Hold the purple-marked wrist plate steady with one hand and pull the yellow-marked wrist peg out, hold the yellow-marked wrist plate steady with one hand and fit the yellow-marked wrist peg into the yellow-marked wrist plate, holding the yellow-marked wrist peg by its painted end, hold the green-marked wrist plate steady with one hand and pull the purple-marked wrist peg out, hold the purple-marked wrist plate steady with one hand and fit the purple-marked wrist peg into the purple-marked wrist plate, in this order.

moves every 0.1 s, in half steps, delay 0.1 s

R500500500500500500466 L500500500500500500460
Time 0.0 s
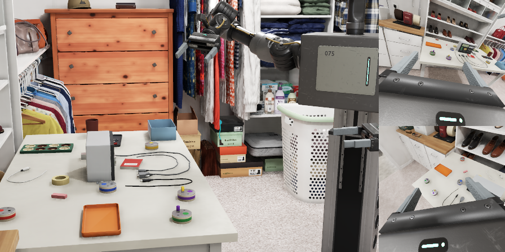C514 R504550718452550428414491551110e532523829 L612599624400507503502495600110e729628644

R497498495500498500500 L498500493502498501460
R492496487498494499500 L493500483506494500460
R480494470496488499500 L487502464513486500460
R469492454496480501500 L480506445519478500460
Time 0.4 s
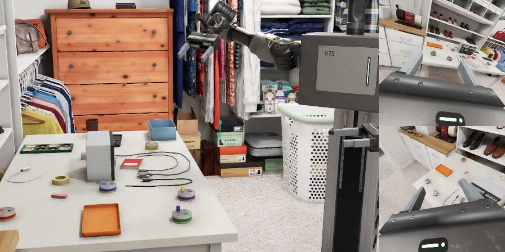C514 R503550716454549426413492548079e531524828 L612599622400507500500492600082e728628644

R462494437494474500500 L476508433523472499460
R459496427494472500500 L474508428525470500460
R465506423492472497500 L475508430525470500474
R470518418492472499500 L477510429527468501500
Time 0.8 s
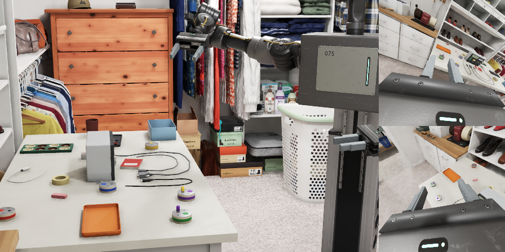C514 R495549703468547417406494532076e522534821 L607601609402508483481476595024e722630644

R482532420492474499500 L478510434528470499500
R494546424492478499500 L479512436528470499500
R507552429492482497500 L480512439526470498500e445506507
R517556432494486498500 L482516441526470498500e444508509
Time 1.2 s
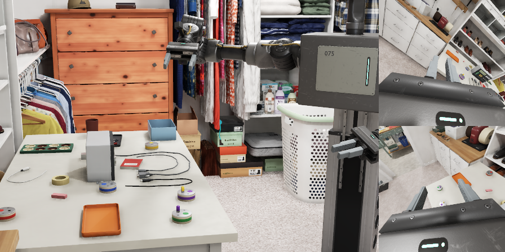C514 R492557687484542411401496516076e511550807 L602603595407514465462459583020e713631644

R526556435494488500500 L484518446528472499500e446504505
R532560437496488501500 L486522449530472499500
R537560441496490499500 L486524453530472499500
R542558444496492499500 L487522458528472499500
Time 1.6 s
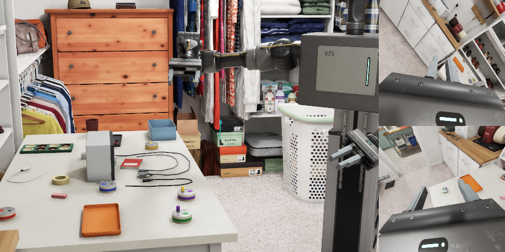C514 R497568674493539408400497507076e508563796 L599607584416523451447445565020e702632645

R547558448498492499500 L487524464528474497500
R551554448498492499500 L487524470530474498500
R553552448499492497500 L487524475530474498500
R557554449499494497500 L488524479530474498500
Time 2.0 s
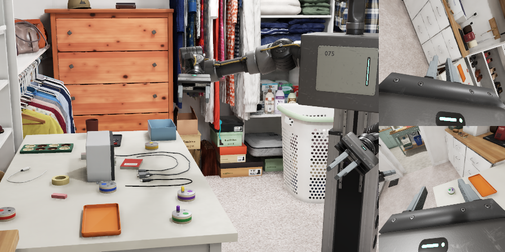C514 R507580663498538407400498501076e507574786 L596612577426535443437434541020e692631646

R560552453498494499500 L489522484531476496500
R563550456500494500500 L487522489531476496500
R563548458500494500500 L487522494531476496500
R565548456500494500500 L488524498531476496500
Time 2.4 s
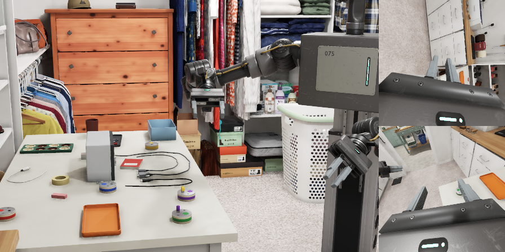C514 R519591654503537407400499497076e509585777 L593617574437550440430430515020e682629646

R566550459 L488522504532476494500
R568550462501496498500 L489522509532476494500
R567550463501494498500 L489522515532476494500
R567552463 L487522521532478492500
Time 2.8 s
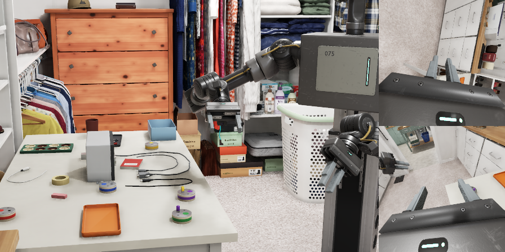C514 R532601645506538407400500494076e512596767 L591622575449565443428432487020e674625645

R566552465502496501500 L485520525530478491500
R568552466502496501500 L488520530531478489500
R568552466502494501500 L488520536531478489500
R570552468500494500500 L488520542532480487500
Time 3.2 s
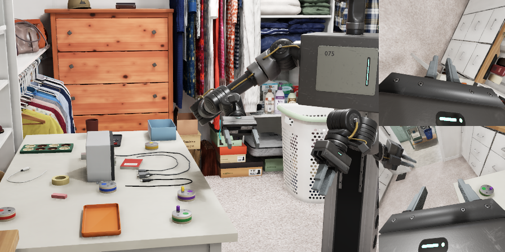C514 R546611638509538408401499490076e519606759 L588626580462579452428442462020e666621645

R567552470500496500500 L489518547532480487500
R569554470502496501500 L489518551532480485500
R570554468502496501500 L490518556530478485500
R570554468501496498500 L491520558530480485500
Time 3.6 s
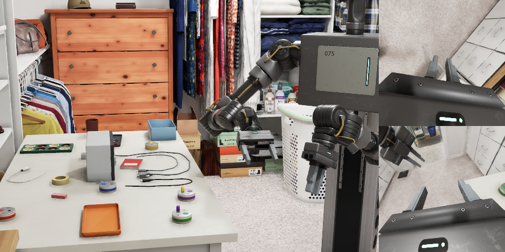C514 R560622632512539409401499487076e528616752 L586630590475591467430460441020e657616647

R569554470501496498500 L490518562530480485500
R566552472502496501500 L491516564531480483500
R566552474502496501500e559538475 L490516566530480480500
R561548474500496500500e556534479 L491516564529482482500
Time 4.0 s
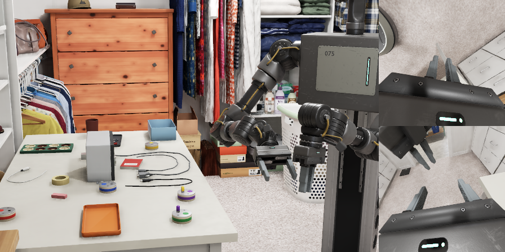C514 R572632626515540410401500484076e539625746 L584633601488598482436478427020e650612650

R551540479500496500500e546526484 L492514556523486487500
R534526486 L496512539518490491500
R519514494 L497508522510494495500
hold
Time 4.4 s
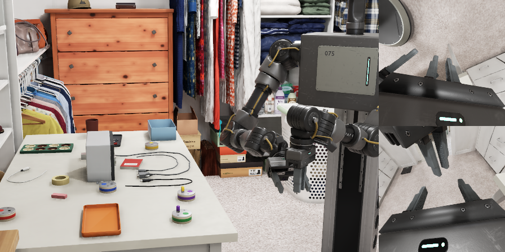C514 R583640621517540410402500482076e548630743 L582637612499600499443498418020e644608653

hold
hold
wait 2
B502500496
B506500486
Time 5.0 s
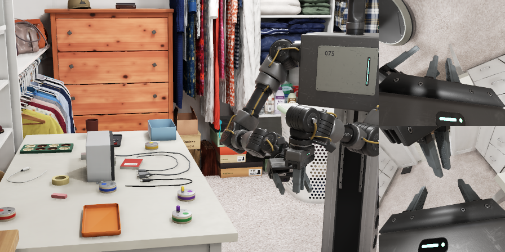C514 R583641621517540410402500482076e549630743 L582637613499600500444499417020e644608654

B511500472
B516499459
R496502501 L496500501 B522499447
L495500503 B526499438
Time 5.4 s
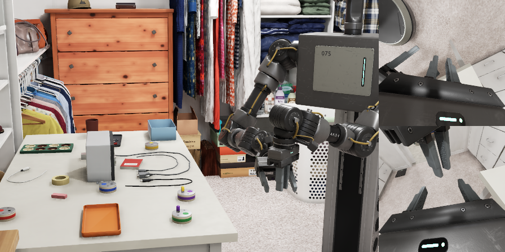C514 R569640625508540409400500491076e546630747 L567637616499600500436499423020e634608652

B529498432
B530498426
R499498502 B532498424
B531498427
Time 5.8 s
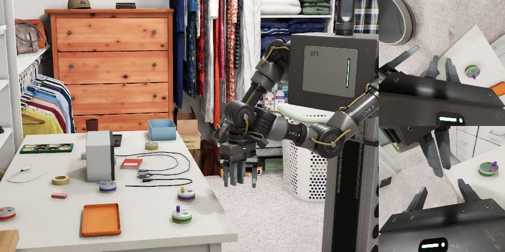C514 R538641637489540409401500512076e542630761 L534637629499600500421499438020e608608649

B530498428
B526498435
B523499445
B519499457
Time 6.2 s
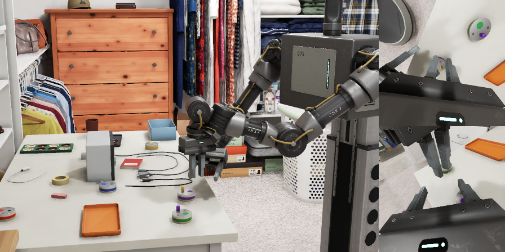C514 R510641655471540413405500532076e540630776 L505637648500600500410500456020e581608653

B514499468
R503500497 L503500497 B508499480
hold
R505498497 L505498497
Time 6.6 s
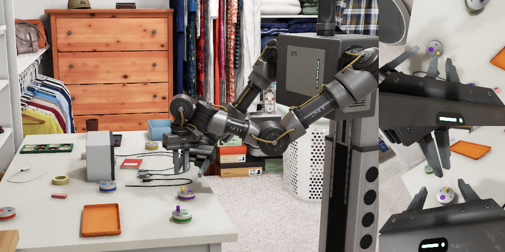C514 R500641663464540416408500540076e540630783 L495637657500600500407500463020e569608656

hold
hold
hold
hold
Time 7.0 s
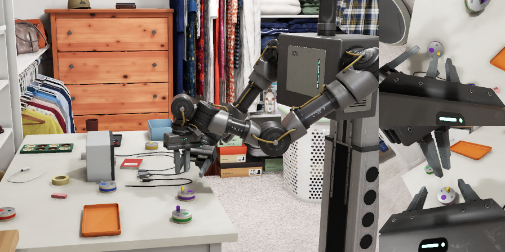C514 R501641663464540416408500540076e540630783 L496637656499600500407499463020e569608656

hold
hold
R499514497500504500500 L501512503498500499500 B500500500
R497530497500510500500 L502528507494500498500
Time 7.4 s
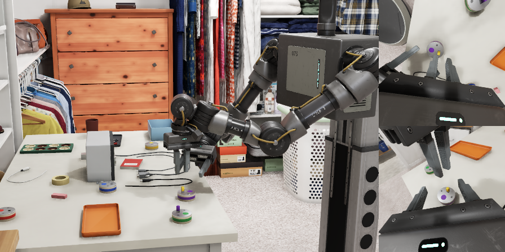C514 R501641663463540416408500540076e540630783 L496637657499600500407499463020e569608656

R498550493500514500500 L506550513493500496500
R497560491500516500500 L508560515491500495500
R496558488500514500500 L504556512
R493546489 L502544507496500499500
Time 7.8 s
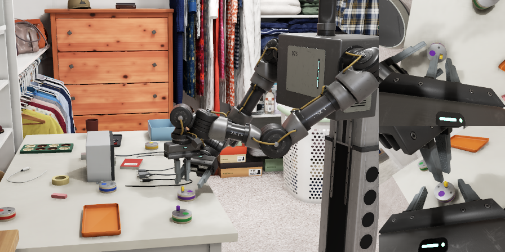C514 R500651662456541420413500548076e546634780 L496647659502600495407500463020e571610657

R495534490 L501536503
R494526492 L502530501
R497516495 L500518500
hold
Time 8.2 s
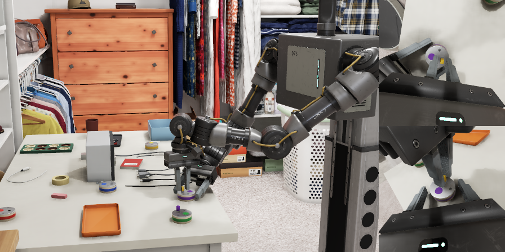C514 R499658660454540421414500550076e549636777 L497654660503600494407500463020e572611657

R500500500
R500498500502502501460 L500498500500500500481
R500500500502502501460
R500500500500500500460 L500500500
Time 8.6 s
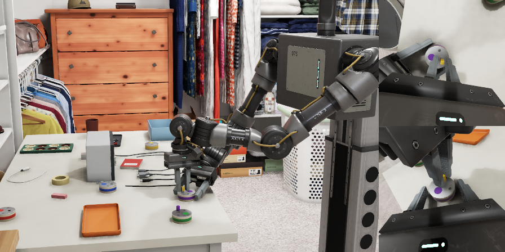C514 R499658660453541422414499551066e549636776 L497654660503600494407500463020e572612657

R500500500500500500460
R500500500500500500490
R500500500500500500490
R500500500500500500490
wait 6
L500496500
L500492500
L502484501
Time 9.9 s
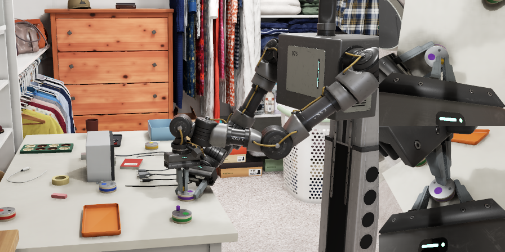C514 R499658659453541421414499551059e550636776 L497654660503600494407500463007e572612657

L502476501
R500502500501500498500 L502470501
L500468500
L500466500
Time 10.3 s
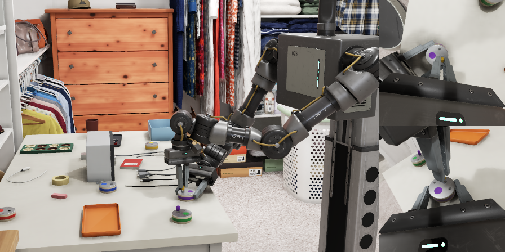C514 R499658660453541422414500551059e550636776 L497650660502600494407500463008e571611657

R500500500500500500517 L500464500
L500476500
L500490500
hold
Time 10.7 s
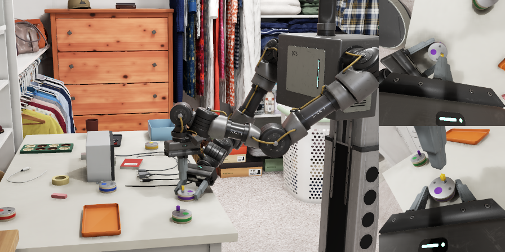C514 R499658660453541422414500551073e549636776 L497644660502600494407500463000e570610657

hold
L500500500500500500519
hold
hold
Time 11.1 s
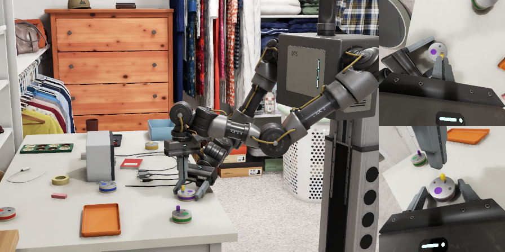C514 R499658660454541421414500551076e549636776 L497644660503600494407500463011e570609657

hold
L500508500
L500520500
L500530500
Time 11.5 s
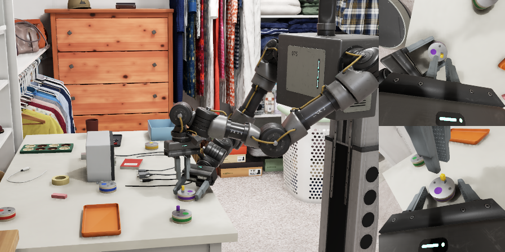C514 R499658660454541421414500551076e549636776 L497645660503600494407500463019e570609657

L500534500
L500526500
L500514500
hold
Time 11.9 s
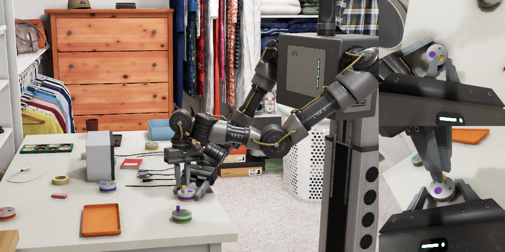C514 R499658660454541422414500551076e549636776 L497650660503600494407500463019e571611657

hold
R500500500500500500460 L500500500500500500481
R500500500500500500460
R500500500500500500460
hold
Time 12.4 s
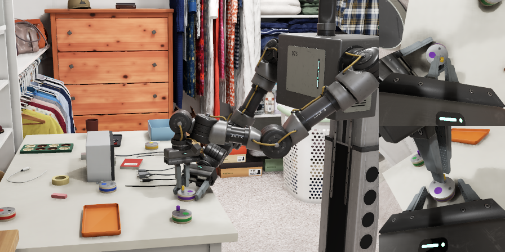C514 R499658660454541421414500551075e549636776 L496651660503600494407500463008e571611657

R500500500500500500460
R500500500500500500490
R500500500500500500490
R501500498500500500490
hold
hold
hold
R500500500
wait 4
L500494500
L500490500
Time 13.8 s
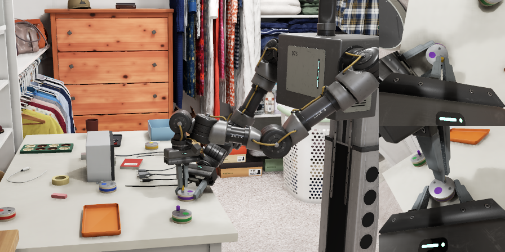C514 R499658659453541422414500551059e549636776 L496651660503600494407500463007e571611657

L500484500
L500478500
L500472500
L500468500
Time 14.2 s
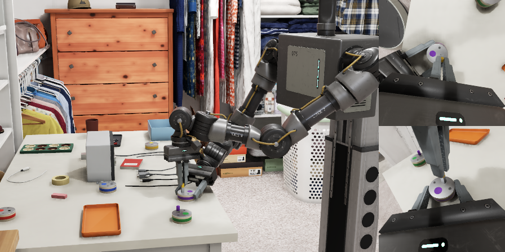C514 R499658659454541421414500551059e549636776 L496647660503600494407500463007e571610657

L500464500
R500500500500500500517 L500464500
L500476500
hold
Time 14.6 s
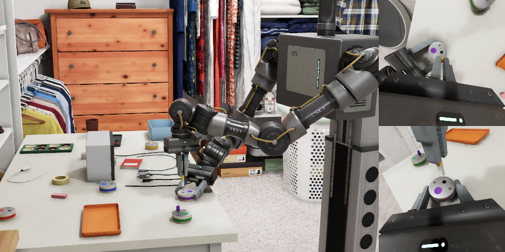C514 R499658659454541421414500551068e549636776 L496640660502600494407500463007e569608657

hold
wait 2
R501490503
R503476505
R506458508
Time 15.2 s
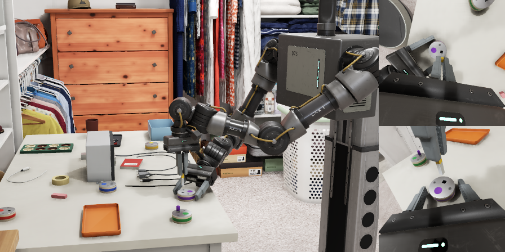C514 R499658660454541421414500551076e549636776 L496640660503600494407500463007e569608657

R507448511
R507454511
R506468508
R503484503
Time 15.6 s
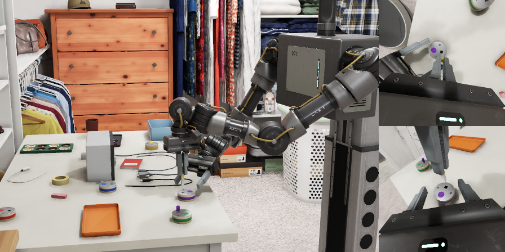C514 R500649662453541421414500551076e547635779 L496640660503600494407500463007e569608657

hold
hold
R500500500
hold
B500500498
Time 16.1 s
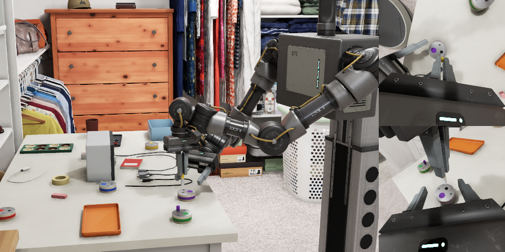C514 R500647662454541421414500551076e547635779 L496640660503600494407500463007e569608657

B502500492
B503500483
L500500500 B505500473
R499500502 L499500502 B507500464
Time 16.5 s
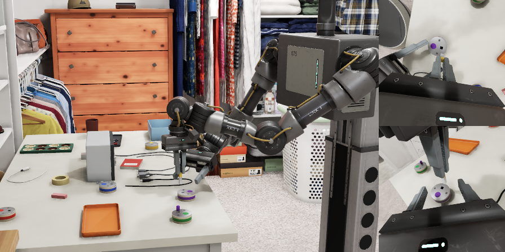C514 R497647666451541423416500554076e547635781 L494640664502600494406500466007e567608658

L499500504498502499500 B508500456
R499500502 B509500449
B511499442
R499500502 B512499435
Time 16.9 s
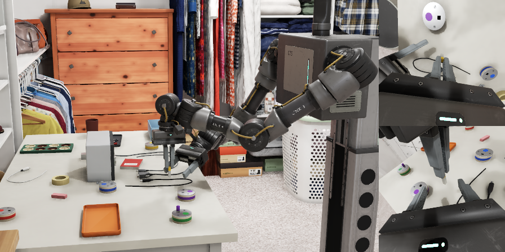C514 R488647685441541431424500565076e552635791 L483640683502600493402500480007e556608666

L499500502 B513499430
R499500502 B514499426
B514499423
B515499419
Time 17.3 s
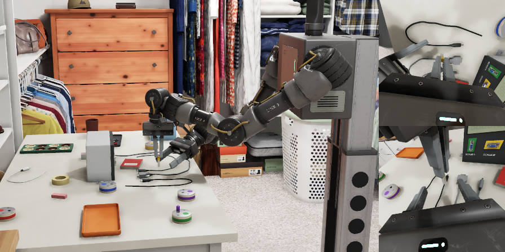C514 R477647715427541445439500580076e563634805 L473640714500600493400500502007e541608682

B515499419
B516499418
B515499419
L500498500502500501500 B515499420
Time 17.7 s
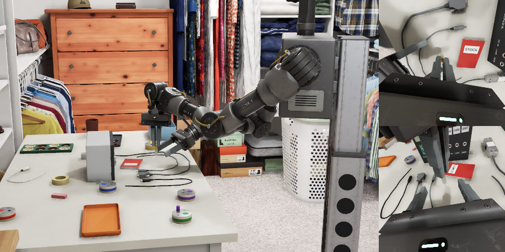C514 R474647752416541464461500592076e579634818 L470640752498600493403500526007e528608704

L502498501 B514499423
B514499426
B513499430
B512499437
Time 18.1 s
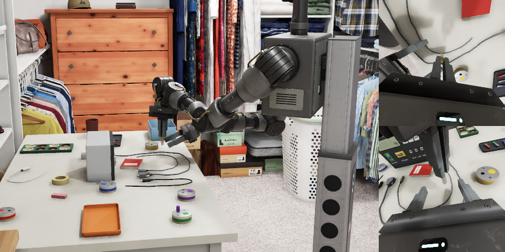C514 R479647786410541484483500598076e597634826 L475640787497600494412500547007e521608727

B510499444
L499498497 B509499451
B508499458
L499500497 B506499467
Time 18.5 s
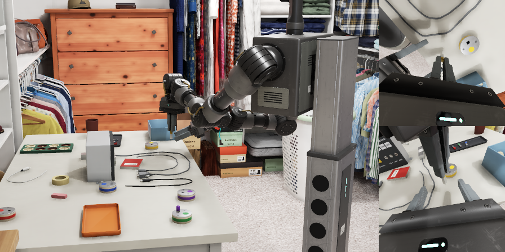C514 R487647807409541498498500600076e611634830 L483640809496600495420500560007e519608746

R499500497 B505499475
B503500484
R499500496 L499498496
hold
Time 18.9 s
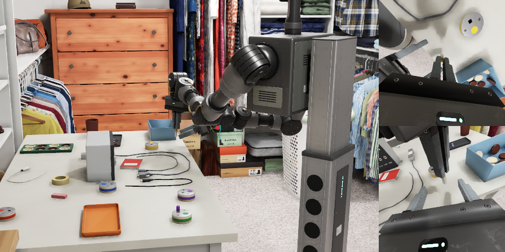C514 R492647818409541505506500600076e618634830 L488640820495600495425500566007e519608754

R499498497
L500500500
hold
hold
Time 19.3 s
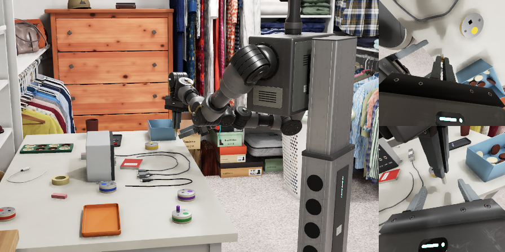C514 R492647817409541505506500600076e618635830 L488640820495600495425500566007e519608754

hold
hold
hold
hold
R496500499 L492500497500494500500
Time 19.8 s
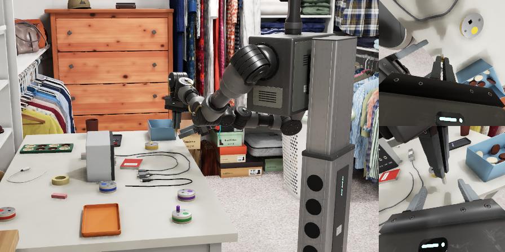C514 R492646817409541505506500600076e617635830 L488640820495600495425500566007e519608754

R492500499500498500500 L482500496500486500500
R482500496500496500500 L468500494500476500500
R475500498500494500500 L458500492500468500500
R465500497500492500500 L453500490500464500500
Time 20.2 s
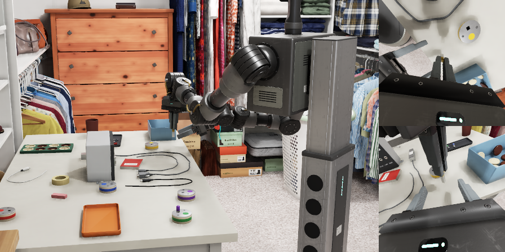C514 R490647817409541504504500600076e616634830 L484640819496600494418500557007e517607754

R457502496500490500500 L451500488500462500500
R452500492500488500500 L454498487500462500500
R450500492500486500500 L456500485500462500500
R448500493500486500500 L459500484500462500500
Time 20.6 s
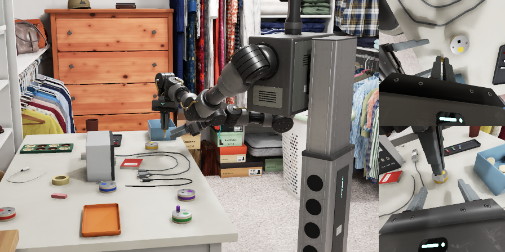C514 R481647816409541497497500600076e608631831 L474640816498600494406501533007e512604754

R447500495500486500500 L459500484500462500500
R449500496500488500500 L461498483499462502500
R455500496500490500500 L461498483499462502500
R464500494500490500500 L462500481500462500500e478478501
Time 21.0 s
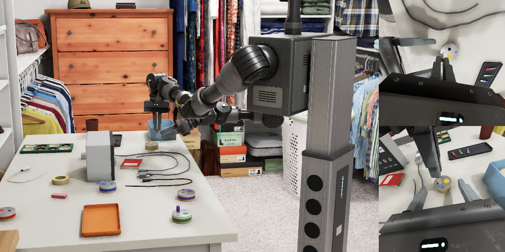C514 R470647815409541489488500599076e598627832 L466640813500600493400500507007e507601753

R472500495500492500500 L463500484500464500500e480474504
R480500497 L472498489500472500500e484480503
R485500499500498500500 L482500492500482500500
R494500500500498500500 L491498495500490500500
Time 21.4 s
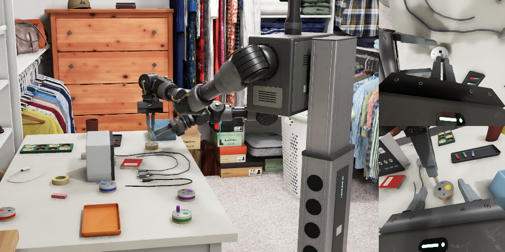C514 R465647814410540485483500599076e591623832 L460640810502600493401501484007e504597753

L496500499
hold
hold
hold
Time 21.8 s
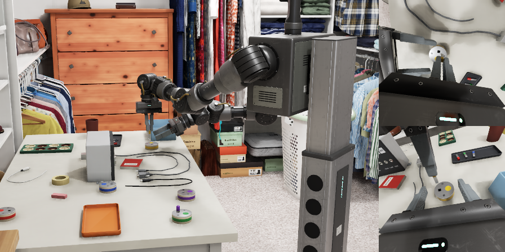C514 R464647814410540484482500598076e590623832 L459640810502600493402501482007e503596753

R492514497 L504502499
R486528497 L508506501
R482536496 L512514502
R482536496 L512518502
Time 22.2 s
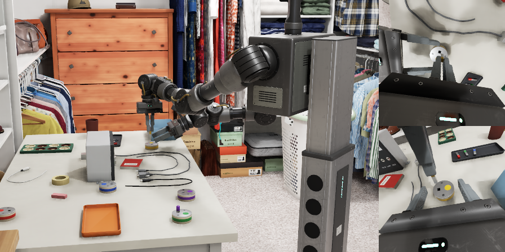C514 R462651814410541484482500598076e589623831 L460641810502600493402500482007e503597753

R484536497 L508518501
R486530497 L504514501
R492518497
hold
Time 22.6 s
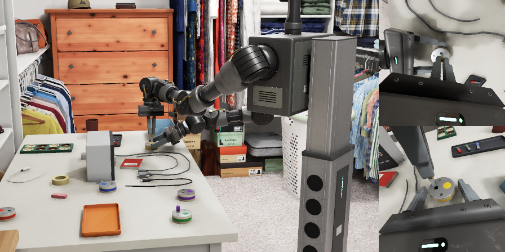C514 R459657813410540484482500598076e585622828 L461644810502600493402501482007e505598753

hold
R500498500500500500460
R500500500500500500460
R500500500500500500460
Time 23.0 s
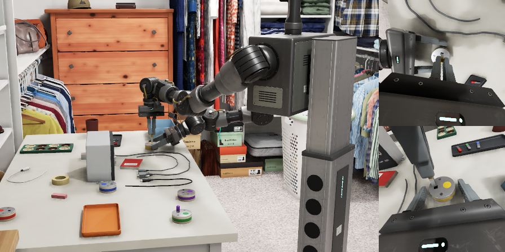C514 R459658813410540484482500598076e584622827 L461645810502600493402501482007e505598753

R500500500500500500460
R500500500500500500460
R500498500500500500490
R500498500500500500490
R500498500500500500490
hold
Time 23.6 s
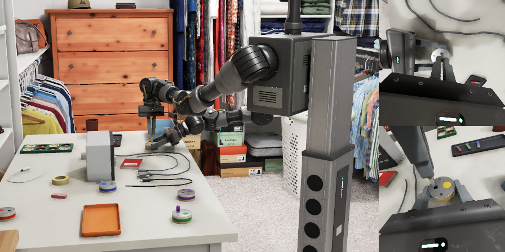C514 R459658813410541484482500598059e584622827 L461645810502600493402501482007e505598753

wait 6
L500504500
L500506500
L500508500
L500508500
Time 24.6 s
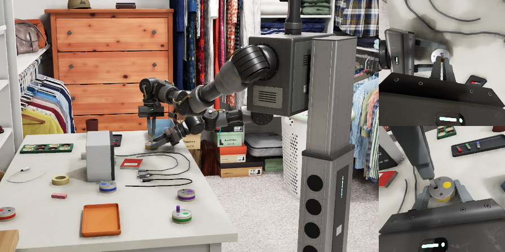C514 R459658813410541484482500598059e584622827 L461645810502600493402501482007e505598753

L500510500
L500510500
hold
hold
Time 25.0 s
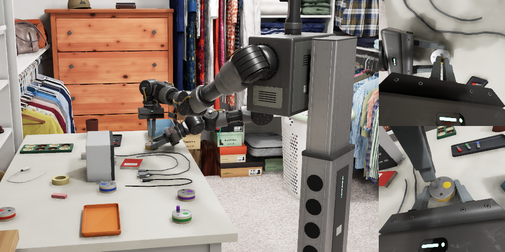C514 R459658813410541484482500598059e584622827 L461647811502600493402501482007e505599753

L501500498
hold
hold
L500506500
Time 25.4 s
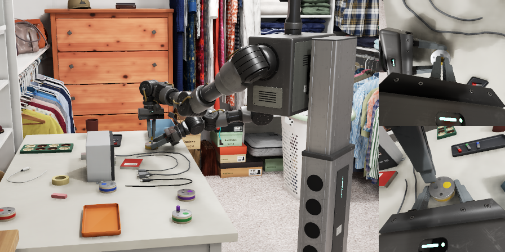C514 R459658813410541484482500598059e584622827 L461648810502600493402501482007e505599753

L502514501
L500518500
L500520500
L500518500
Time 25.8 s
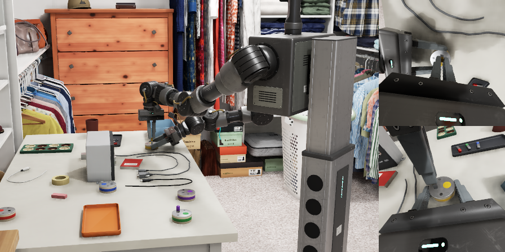C514 R459658813410540484482500598059e584622827 L461649810502600493402500482007e506599753

L501518498
L501516498
L501510498500500500500
L501502498
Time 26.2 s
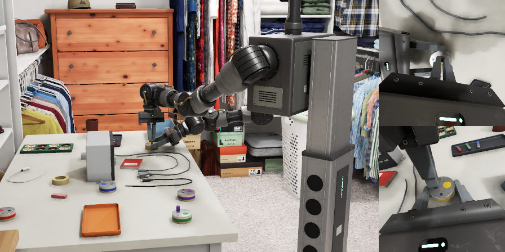C514 R459658813410541484482500598059e584622827 L461652811502600493402500482007e506599753

L501496498
hold
L500496500
hold
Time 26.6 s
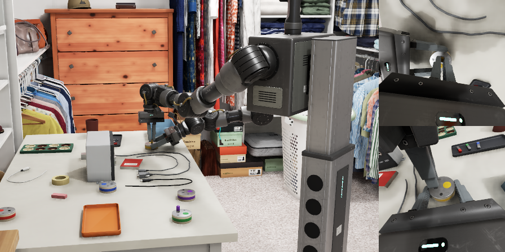C514 R459658813410540484482500598059e584622827 L461651810501600494402500482007e506600753

hold
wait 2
L501500498
R502502501500500500517 L501502498500500500512
hold
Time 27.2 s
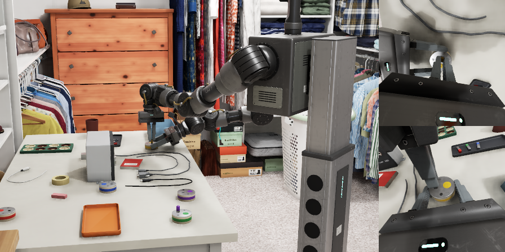C514 R459658813410540484482500598059e584622827 L461651810502600494402500482007e506600753

R500500500
L500500500
R503498499 L500498500
R512490502 L502484501499502502500
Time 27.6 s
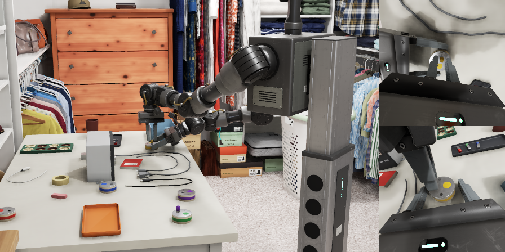C514 R459658813410540484482500598076e584622827 L461652810502600494402500482019e506600753

R526480504 L504472501499506504500
R546462507499498497500e546514526 L505476504501516511500
R566448505497496497500 L510486508501526515500
R575444496491490490500 L514494509502532520500
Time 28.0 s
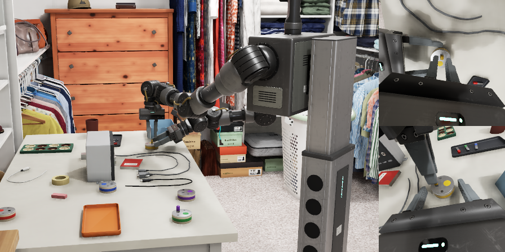C514 R464654814410541483482501598076e590624830 L461648811498600493401497487019e506601752

R575450485485484482500 L514496509502534520500
R570464486484482473500 L512498508501534522500
R568480491485484470460 L512496508501534522500
R565492503488490466460 L514496509501534522500
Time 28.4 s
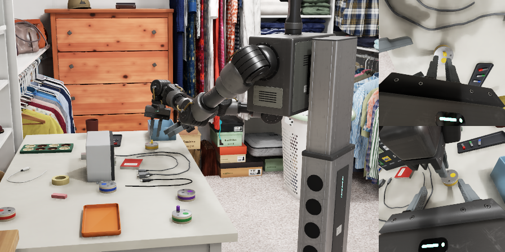C514 R479644812417548472474511596076e598622840 L464647813483598497402483509019e508608747

R561502512489494465460 L513496511502534520500
R556506523491498463460 L513496511502534520500
R549510529496502463472 L513496511502534520500
R545512534498506461500 L515496511504534520500
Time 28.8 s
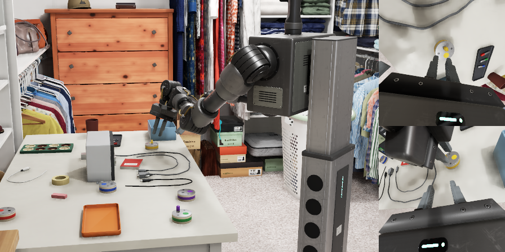C514 R491644814431564465474524594033e598615848 L467646815468595503411469532019e508613742

R543510535498510461500 L513496511504534520500
R538508538500514462500e475444532 L513496511501534522500
R535506541501514465500e473436535 L515494511501534522500
R531502546503516465500e474432533 L515496511502534520500
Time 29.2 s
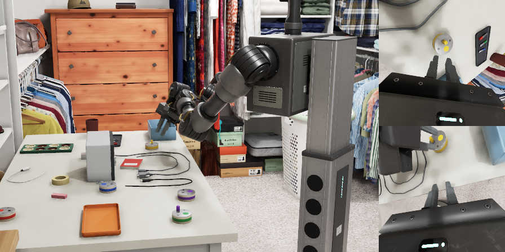C514 R499646821445577467486530594019e594606854 L469645817458590513424458549019e507618736

R531500546504518468500e474434527 L515496511502534520500
R527494545506522468500e473434523 L517494512502534520500
R527494545508524471500e473438518 L517496512501534522500
R525490546508524471500e472436516 L517496512503534522500
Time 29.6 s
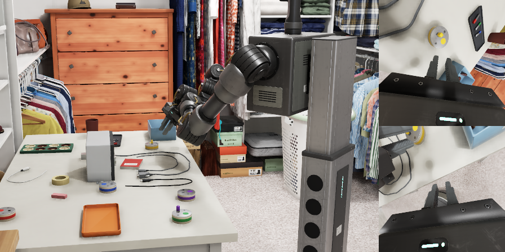C514 R505646830461589475504529596019e589593860 L472644819450583525445447565019e505620731

R523490546507524473500e474432515 L515496511504534520500
R521486543508524475500e474426515 L517496512502534520500
R523486544508526475500e473424510 L519496513502534520540
R525484544508526475500e473424506 L519494513501534522540
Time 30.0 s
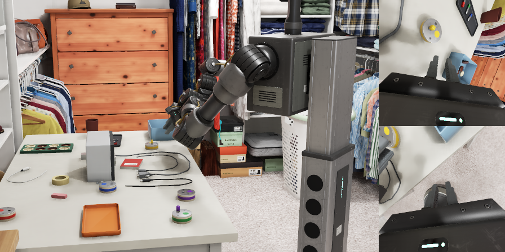C514 R510645839475596485525521594019e584580863 L476643822446575538470440574019e502621725

R523482544510528476500e473426499 L519494513502534520540
R522482541510526476500e470428494 L519496513502534520540e481498475
R521482539510524478500e470436490 L521496513504534520532e479496476
R515486530508518484500e474452489 L519496513503534522500
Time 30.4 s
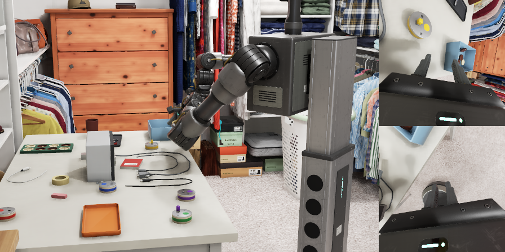C514 R516641849492600496548508588019e579565863 L480642825447565554501437577059e497621720

R510490520506514489500e486468491 L520494511501534522500
R505496510 L521496511502534520500
L523496512502534520500
L523498512501534522500
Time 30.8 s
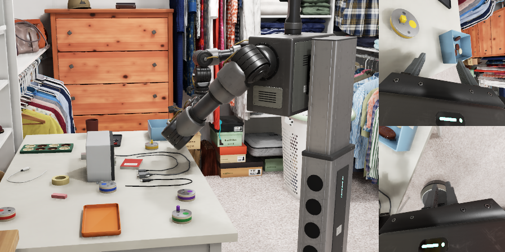C514 R518639853500600500557500582019e576558862 L484641827451558565525438574077e492618715

R500500500 L521498511501534522500
L521498511502534520500
L524498510502536520500
L524496510502536520500
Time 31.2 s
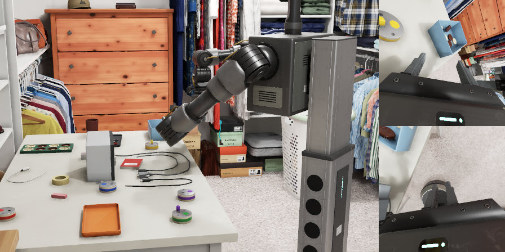C514 R518639854500600500557500582019e576558862 L489641830461549578553443563077e487614713

L522496510501534522500
L524498510501534522500
L524500510502534520500
L524500510502534520500
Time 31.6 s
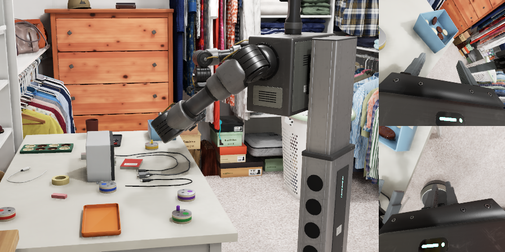C514 R518639854500600500557500582019e576558862 L494640832474544586575452547077e483611711

L524498510504534520500
L525500508503536522500
L525500508501534522500
L525500508501534522500
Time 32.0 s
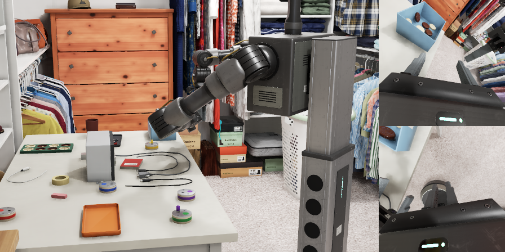C514 R518639854500600500557500582019e576558862 L498640833487540591588462529077e480607711

L525502508502534520500
L525502506502534520500
L523502506502534520500
L525502506501534522500
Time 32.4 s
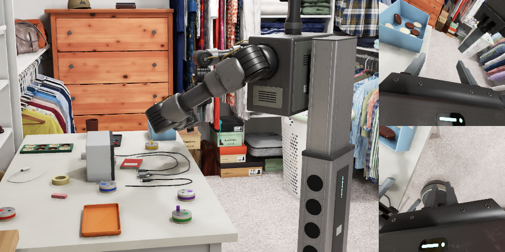C514 R518639854500600500557500582019e576558862 L504641835506538592597477503077e477603712

L525504506501534522500
L525502506502534520500
L521502505500532519500
L518502504499524515500
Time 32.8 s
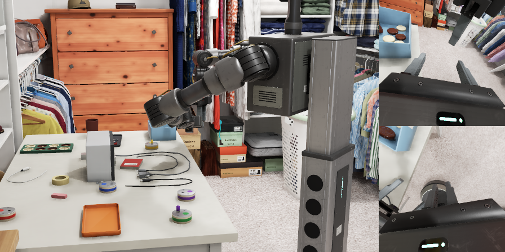C514 R518639854500600500557500582019e576558862 L508642836520539590598491483077e476598716

L512500502501516511500
L507502498501510504500
hold
L500500500
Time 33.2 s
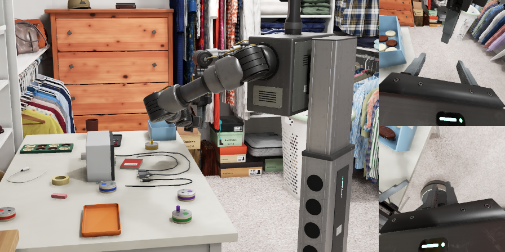C514 R518639854500600500557500582019e576558862 L511642837530541586595500468077e475594719

hold
hold
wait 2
B500500503
B500500509
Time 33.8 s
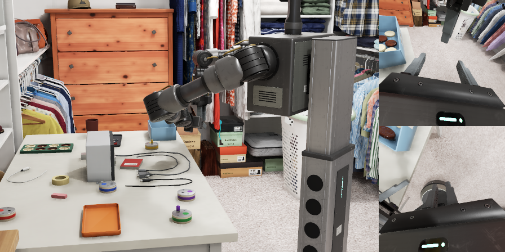C514 R518639854500600500557500583019e576558862 L511642837531541586594500466077e475594719

B500500516
B501500523
R499498497 B501500529
L496500499 B501500534
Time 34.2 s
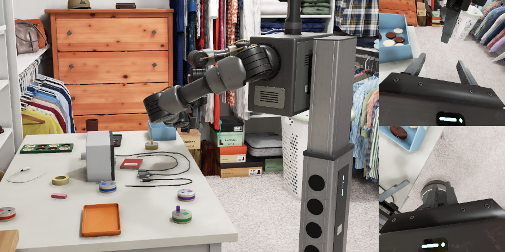C514 R511639849500600500552500585019e570558860 L505642832526541588596500472077e475594713

B501500540
B501500546
R499500497 L501498498 B501500551
B501500556
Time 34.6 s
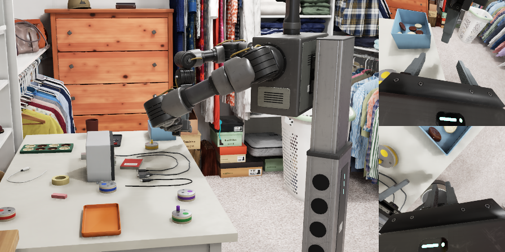C514 R496639836500600500541500591019e554558855 L492642819515541590599500484077e477594698

B501500562
L499500497 B501500566
B502500570
L501500498500498500500 B502500573
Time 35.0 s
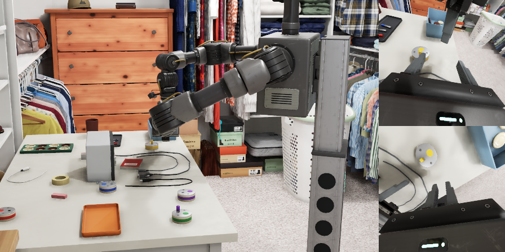C514 R479639816500600500525500597019e530558843 L478642799500541591600500500077e484594675

R499500497 B502500577
B501500579
R501498498 L501498498 B502500582
L501498498 B502500584
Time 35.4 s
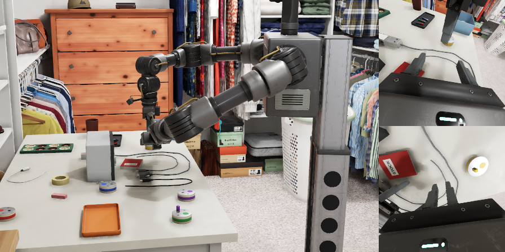C514 R459639781500600500500500600019e505558823 L463642764476541588596500527077e498594649

B502500585
B502500586
B502500586
B502500585
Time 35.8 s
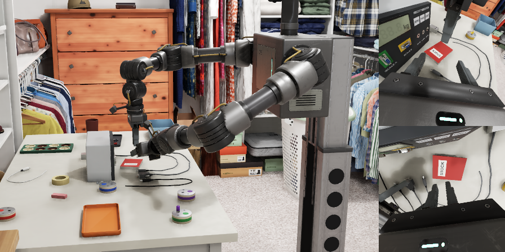C514 R449639741500600500474500597019e483558794 L457642726454541579586500550077e520594624

B502500585
B502500583
B501500583
B501500580
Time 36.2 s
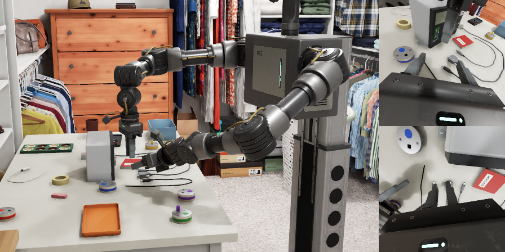C514 R449639702500600500451500587019e469558761 L461642688436541565571500570077e548594606

B502500577
B502500575
B502500571
B502500568
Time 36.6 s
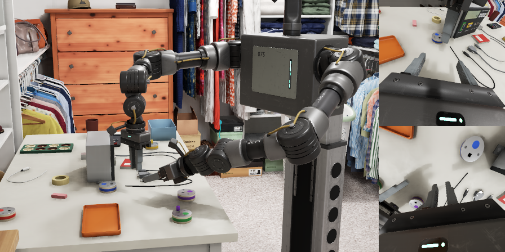C514 R459639667500600500432500573019e464558729 L473642657423541548553500585077e577594596

B502500563
L499500502 B501500558
R499500502 B501500553
B501500548
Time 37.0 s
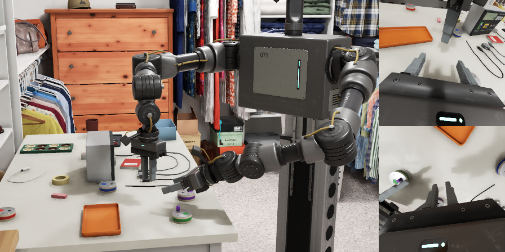C514 R471639641500600500420500560019e465558701 L487642633415541533536500593077e602594593

B501500542
R499500502 B501500537
L499498502 B501500530
B501500524
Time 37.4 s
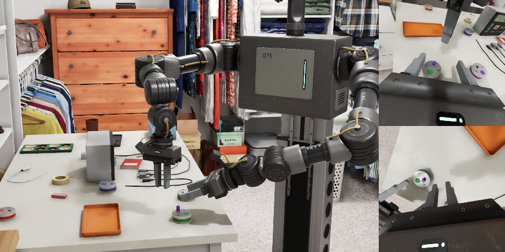C514 R482639625500600500413500550019e469558683 L499642620412541523525500597077e619594593

R497500501 B500500518
R497500503 L497500503500502500500 B500500511
B500500505
hold
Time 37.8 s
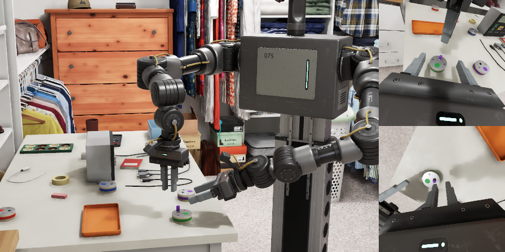C514 R487639620500600500411500545019e471558676 L504642615411541519521500598077e626594595

hold
hold
hold
R509510497e505498497 L491512501
R518522496e511496487 L480526502
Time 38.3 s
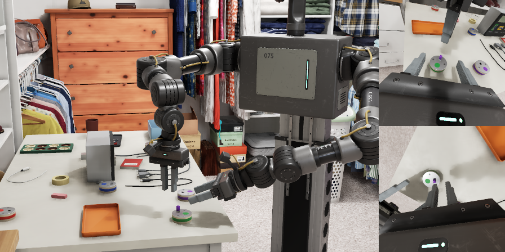C514 R487639620500600500411500545019e471558676 L504642615411541519521500598077e626594595

R528540492e518496483 L469544504500498500500
R530552491500498500500e523502482 L465556505
R525550494e520504484 L468554506
R513542498e514504490 L477544505
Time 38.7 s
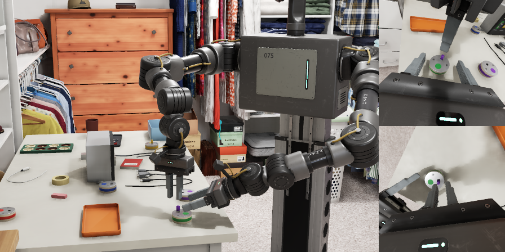C514 R492646618500600500411500545019e475558673 L498650616411541519520500598077e619598599

R504534499e509506492 L486534504
R500526500e506506494 L489526503
R500516500 L495516503
R500506500
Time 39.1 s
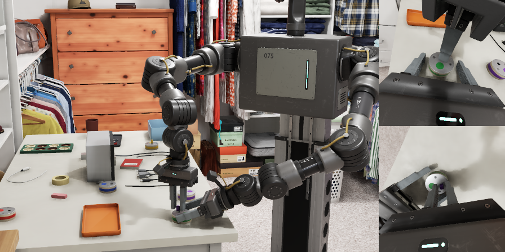C514 R493654618500600500410500545019e477559671 L495657617411541519520500598077e614603604

L500500500
R500500500500500500481 L500500500500500500460
L500500500500500500460
L500500500500500500460
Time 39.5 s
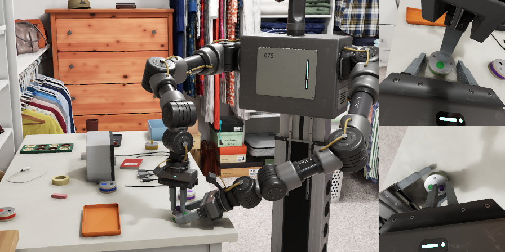C514 R493655618500600500410500545019e477559671 L494658617411541519520500598077e614603604

hold
L500500500500500500460
L500500500500500500490
L500500500500500500490
L500500500500500500490
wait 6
R502498501
hold
hold
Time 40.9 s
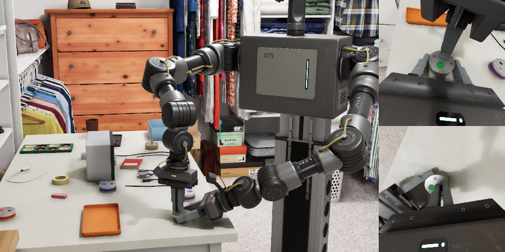C514 R493655618500600500411500545007e477559671 L494658617411541519520500598059e614603604

R502494501
R502490501
R502482501 L500500500
R500476500
R501470498
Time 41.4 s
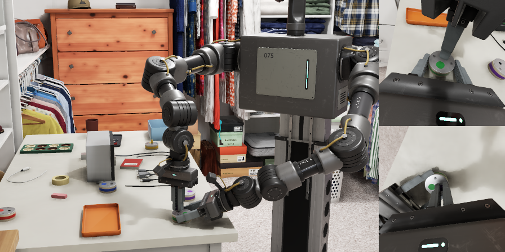C514 R493654618500600500410500545007e477558671 L494658617410540519521500598059e614603604

R500468500
R502464501
R499464502e496468501 L499500502500500500517
R500474500e500474500
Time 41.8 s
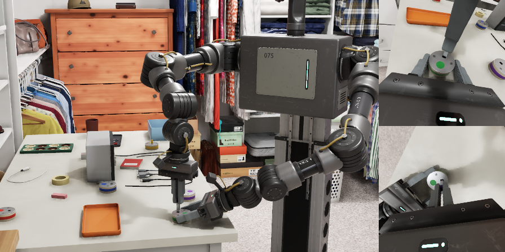C514 R493647618500600500411500545007e476554671 L494658617411541519520500598059e614603604

Re501486498
R500498500
hold
L501498498
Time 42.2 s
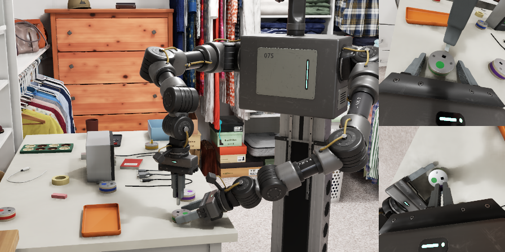C514 R493644618500600500411500545007e476551671 L494658617411541519520500598076e614603604

hold
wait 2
R492486504 L504490499
R485474512500496500500 L511476499
R473470537500486500500 L523454501
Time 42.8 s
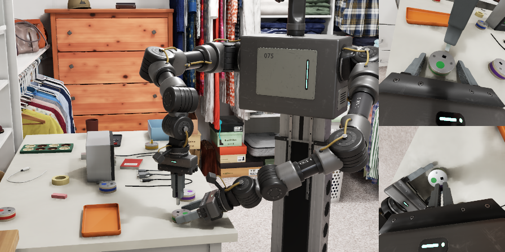C514 R493643618500600500411500545007e476550672 L495658617411541519520500598076e614603604

R466476564500474500500 L529440508500496500500
R464488583500466500500 L525438532499492502500
R470498585500462500500 L515448562500488500500
R477504581500462500500 L509466581500486500500
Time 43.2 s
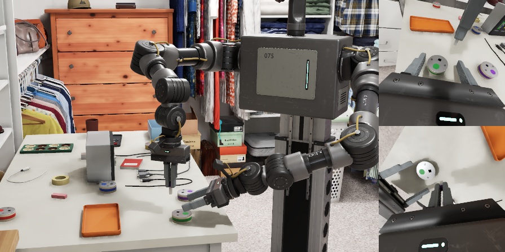C514 R487639627500600500406500533007e466546681 L499648617410541517518500598076e621599599

R487502576502462501500 L507478585500484500500
R498502569502462501500 L508490589500482500500
R509502560500462500500 L507496591500482500500
R521504556501462498500 L507504591500482500500
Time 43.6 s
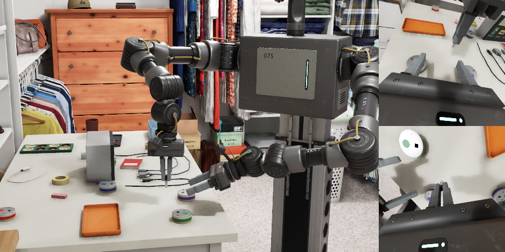C514 R484639645499600500400499503007e458544693 L501642636409541506506500600076e621604602

R529504552501462498500 L506512589499482502500
R538504544502464501500 L507522580500484500500
R540504539502466501500e501494498 L506526571500486500500
R535502529500472500500 L506522553500490500500
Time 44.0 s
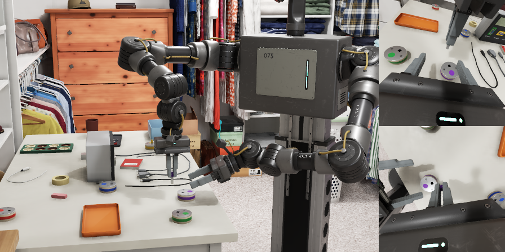C514 R489640655500600499403500477007e455544698 L502644653409541495494500600076e617615614

R523500518501482498500 L503518535500492500500
R513500511 L501510517
hold
R500500500500500500500
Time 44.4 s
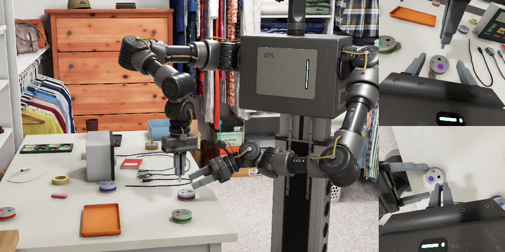C514 R494640659500600500407500464007e455544697 L503648661409541490489500599076e614621622

R501500498
hold
R502504501 L496506499
R504512499 L488520498
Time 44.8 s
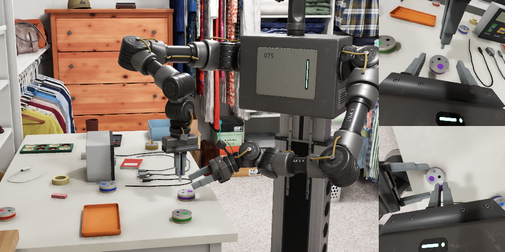C514 R494640659500600500407500463007e455544697 L503648661409541489488500599076e614621622

R508520501 L480532497499500502500
R510528501 L480536497
R508530501 L482536496
R506526500 L486532497500502500500
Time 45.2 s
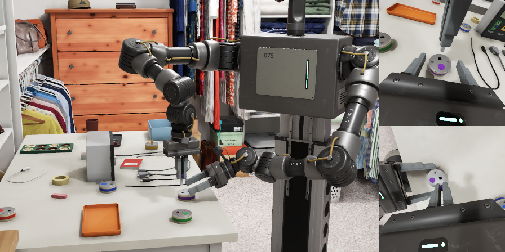C514 R496644660500600500407500464007e456547695 L500653661409540489488500599076e612622624

R503516499 L490524499
R502508501
hold
hold
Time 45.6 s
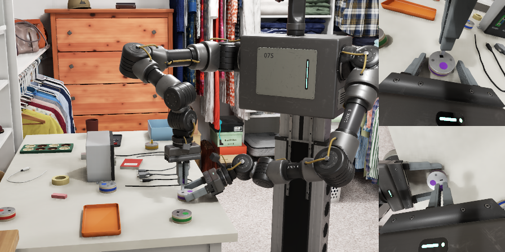C514 R496648660500600500407500464007e456550695 L498658661409540490489500599076e611623626

L500500500500500500460
L500500500500500500460
L500500500500500500460
hold
L500500500500500500460
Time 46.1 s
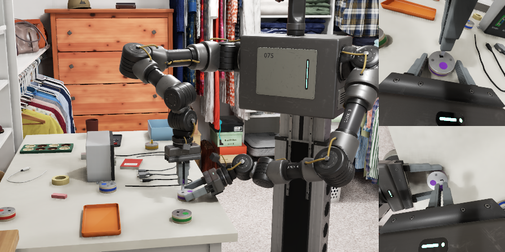C514 R496648660500600500407500464007e456550695 L498658661409540490489500599062e611623626

L502500501500500500490
L500500500500500500490
L500500500500500500490
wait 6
R500502500499498502500
R500506500
R502510501
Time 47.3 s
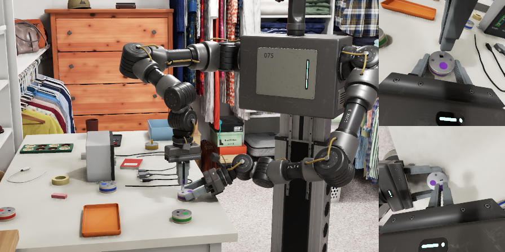C514 R496648660500600500407500463007e456550694 L498658661409540490489500599059e611623626

R500510500
R499510502
R499510502
hold
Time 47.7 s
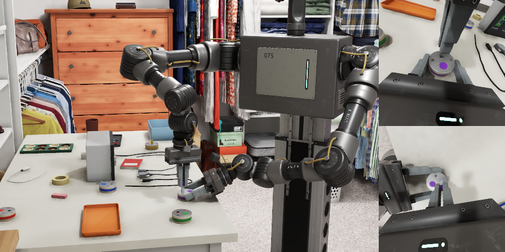C514 R496650660499600500407499463007e456551694 L498658661409540490489500599059e611623626

hold
R500500500
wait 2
R500508500
R500514500
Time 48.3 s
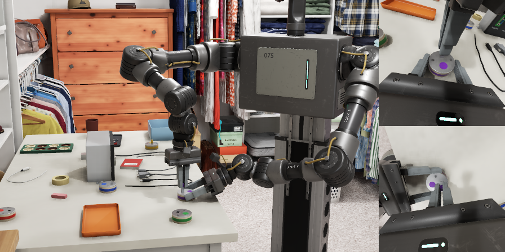C514 R496651660499600500407499463007e456552694 L498658661409540490489500599059e611623626

R500518500
R500520500
R500518500
R500518500
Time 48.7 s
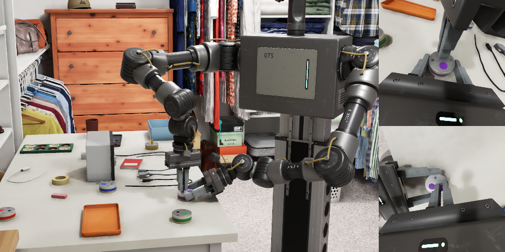C514 R496654660499600500407499463007e457554694 L498658661409540490489500599059e611623626

R500514500
R500508500
R500504500
R500498500
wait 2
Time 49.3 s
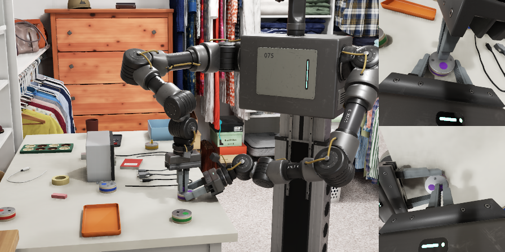C514 R496655660499600500407499463007e457555694 L498658661409540490489500599059e611623626

R500500500
R500502500500500500512 L502500501500500500517
R500504500
hold
hold
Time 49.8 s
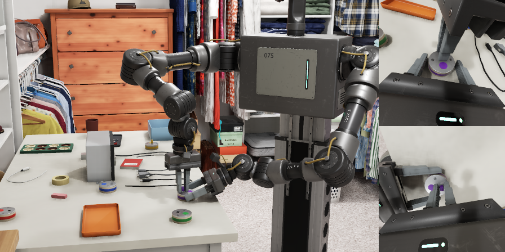C514 R496655660500600500407499463019e457555694 L498658661409540490489500599076e612623626

R500496500 L501498498
R500486500 L506488500
R500472500 L514472503
R492448499e495456509 L526450504e505498491
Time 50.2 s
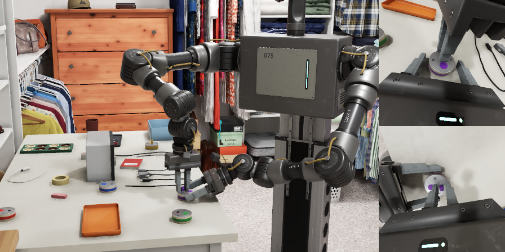C514 R496654660499600500407499463019e457555694 L498657661409540490489500599076e612623626

R485428501e492440516 L535428508e510484470
R483412507 L541416516500500500500
R486408516 L543412523
R487408521 L541414529
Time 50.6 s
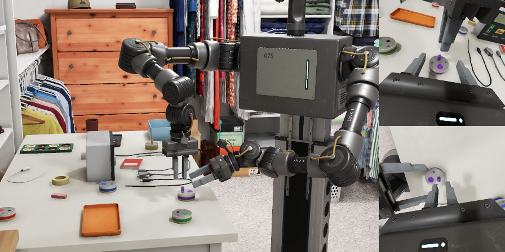C514 R494641660499600499407499463019e455544697 L505644662409540490489500599076e614620620

R492418525 L537420527
R496438520e497452527 L528440522
R496460513e503458516 L518460515
R498480506e504472506 L508480507
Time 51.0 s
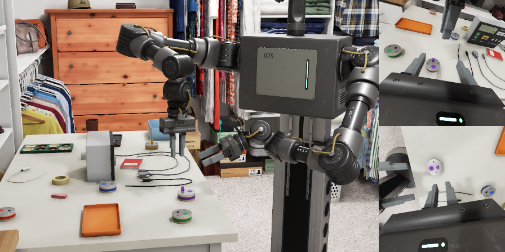C514 R492625665499600499407499463019e453533705 L512629668409541490489500599076e612618619

hold
hold
hold
hold
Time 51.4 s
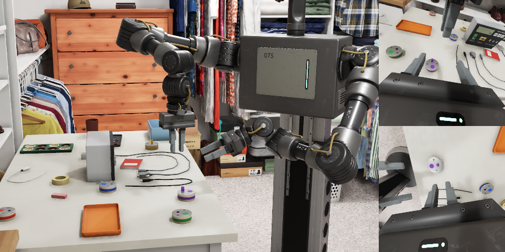C514 R492622665499600500407499463019e453529706 L513626668409540490489500599076e611618620

hold
hold
hold
hold
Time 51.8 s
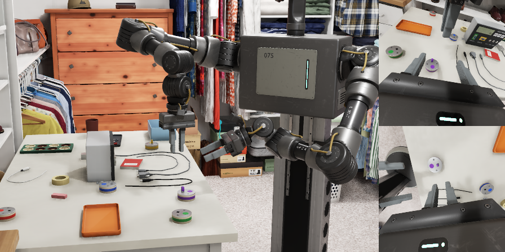C514 R492622665499600500407499463019e453529705 L513626668409540490489500599076e611618620

hold
hold
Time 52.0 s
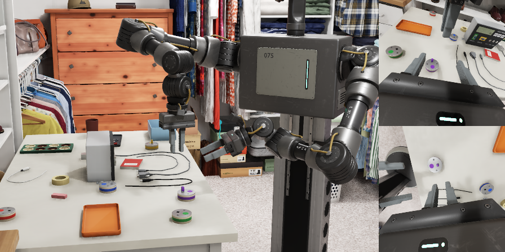C514 R492622665499600500407499463019e453529705 L513626668409540490489500599076e611618620

hold
L500500500
done
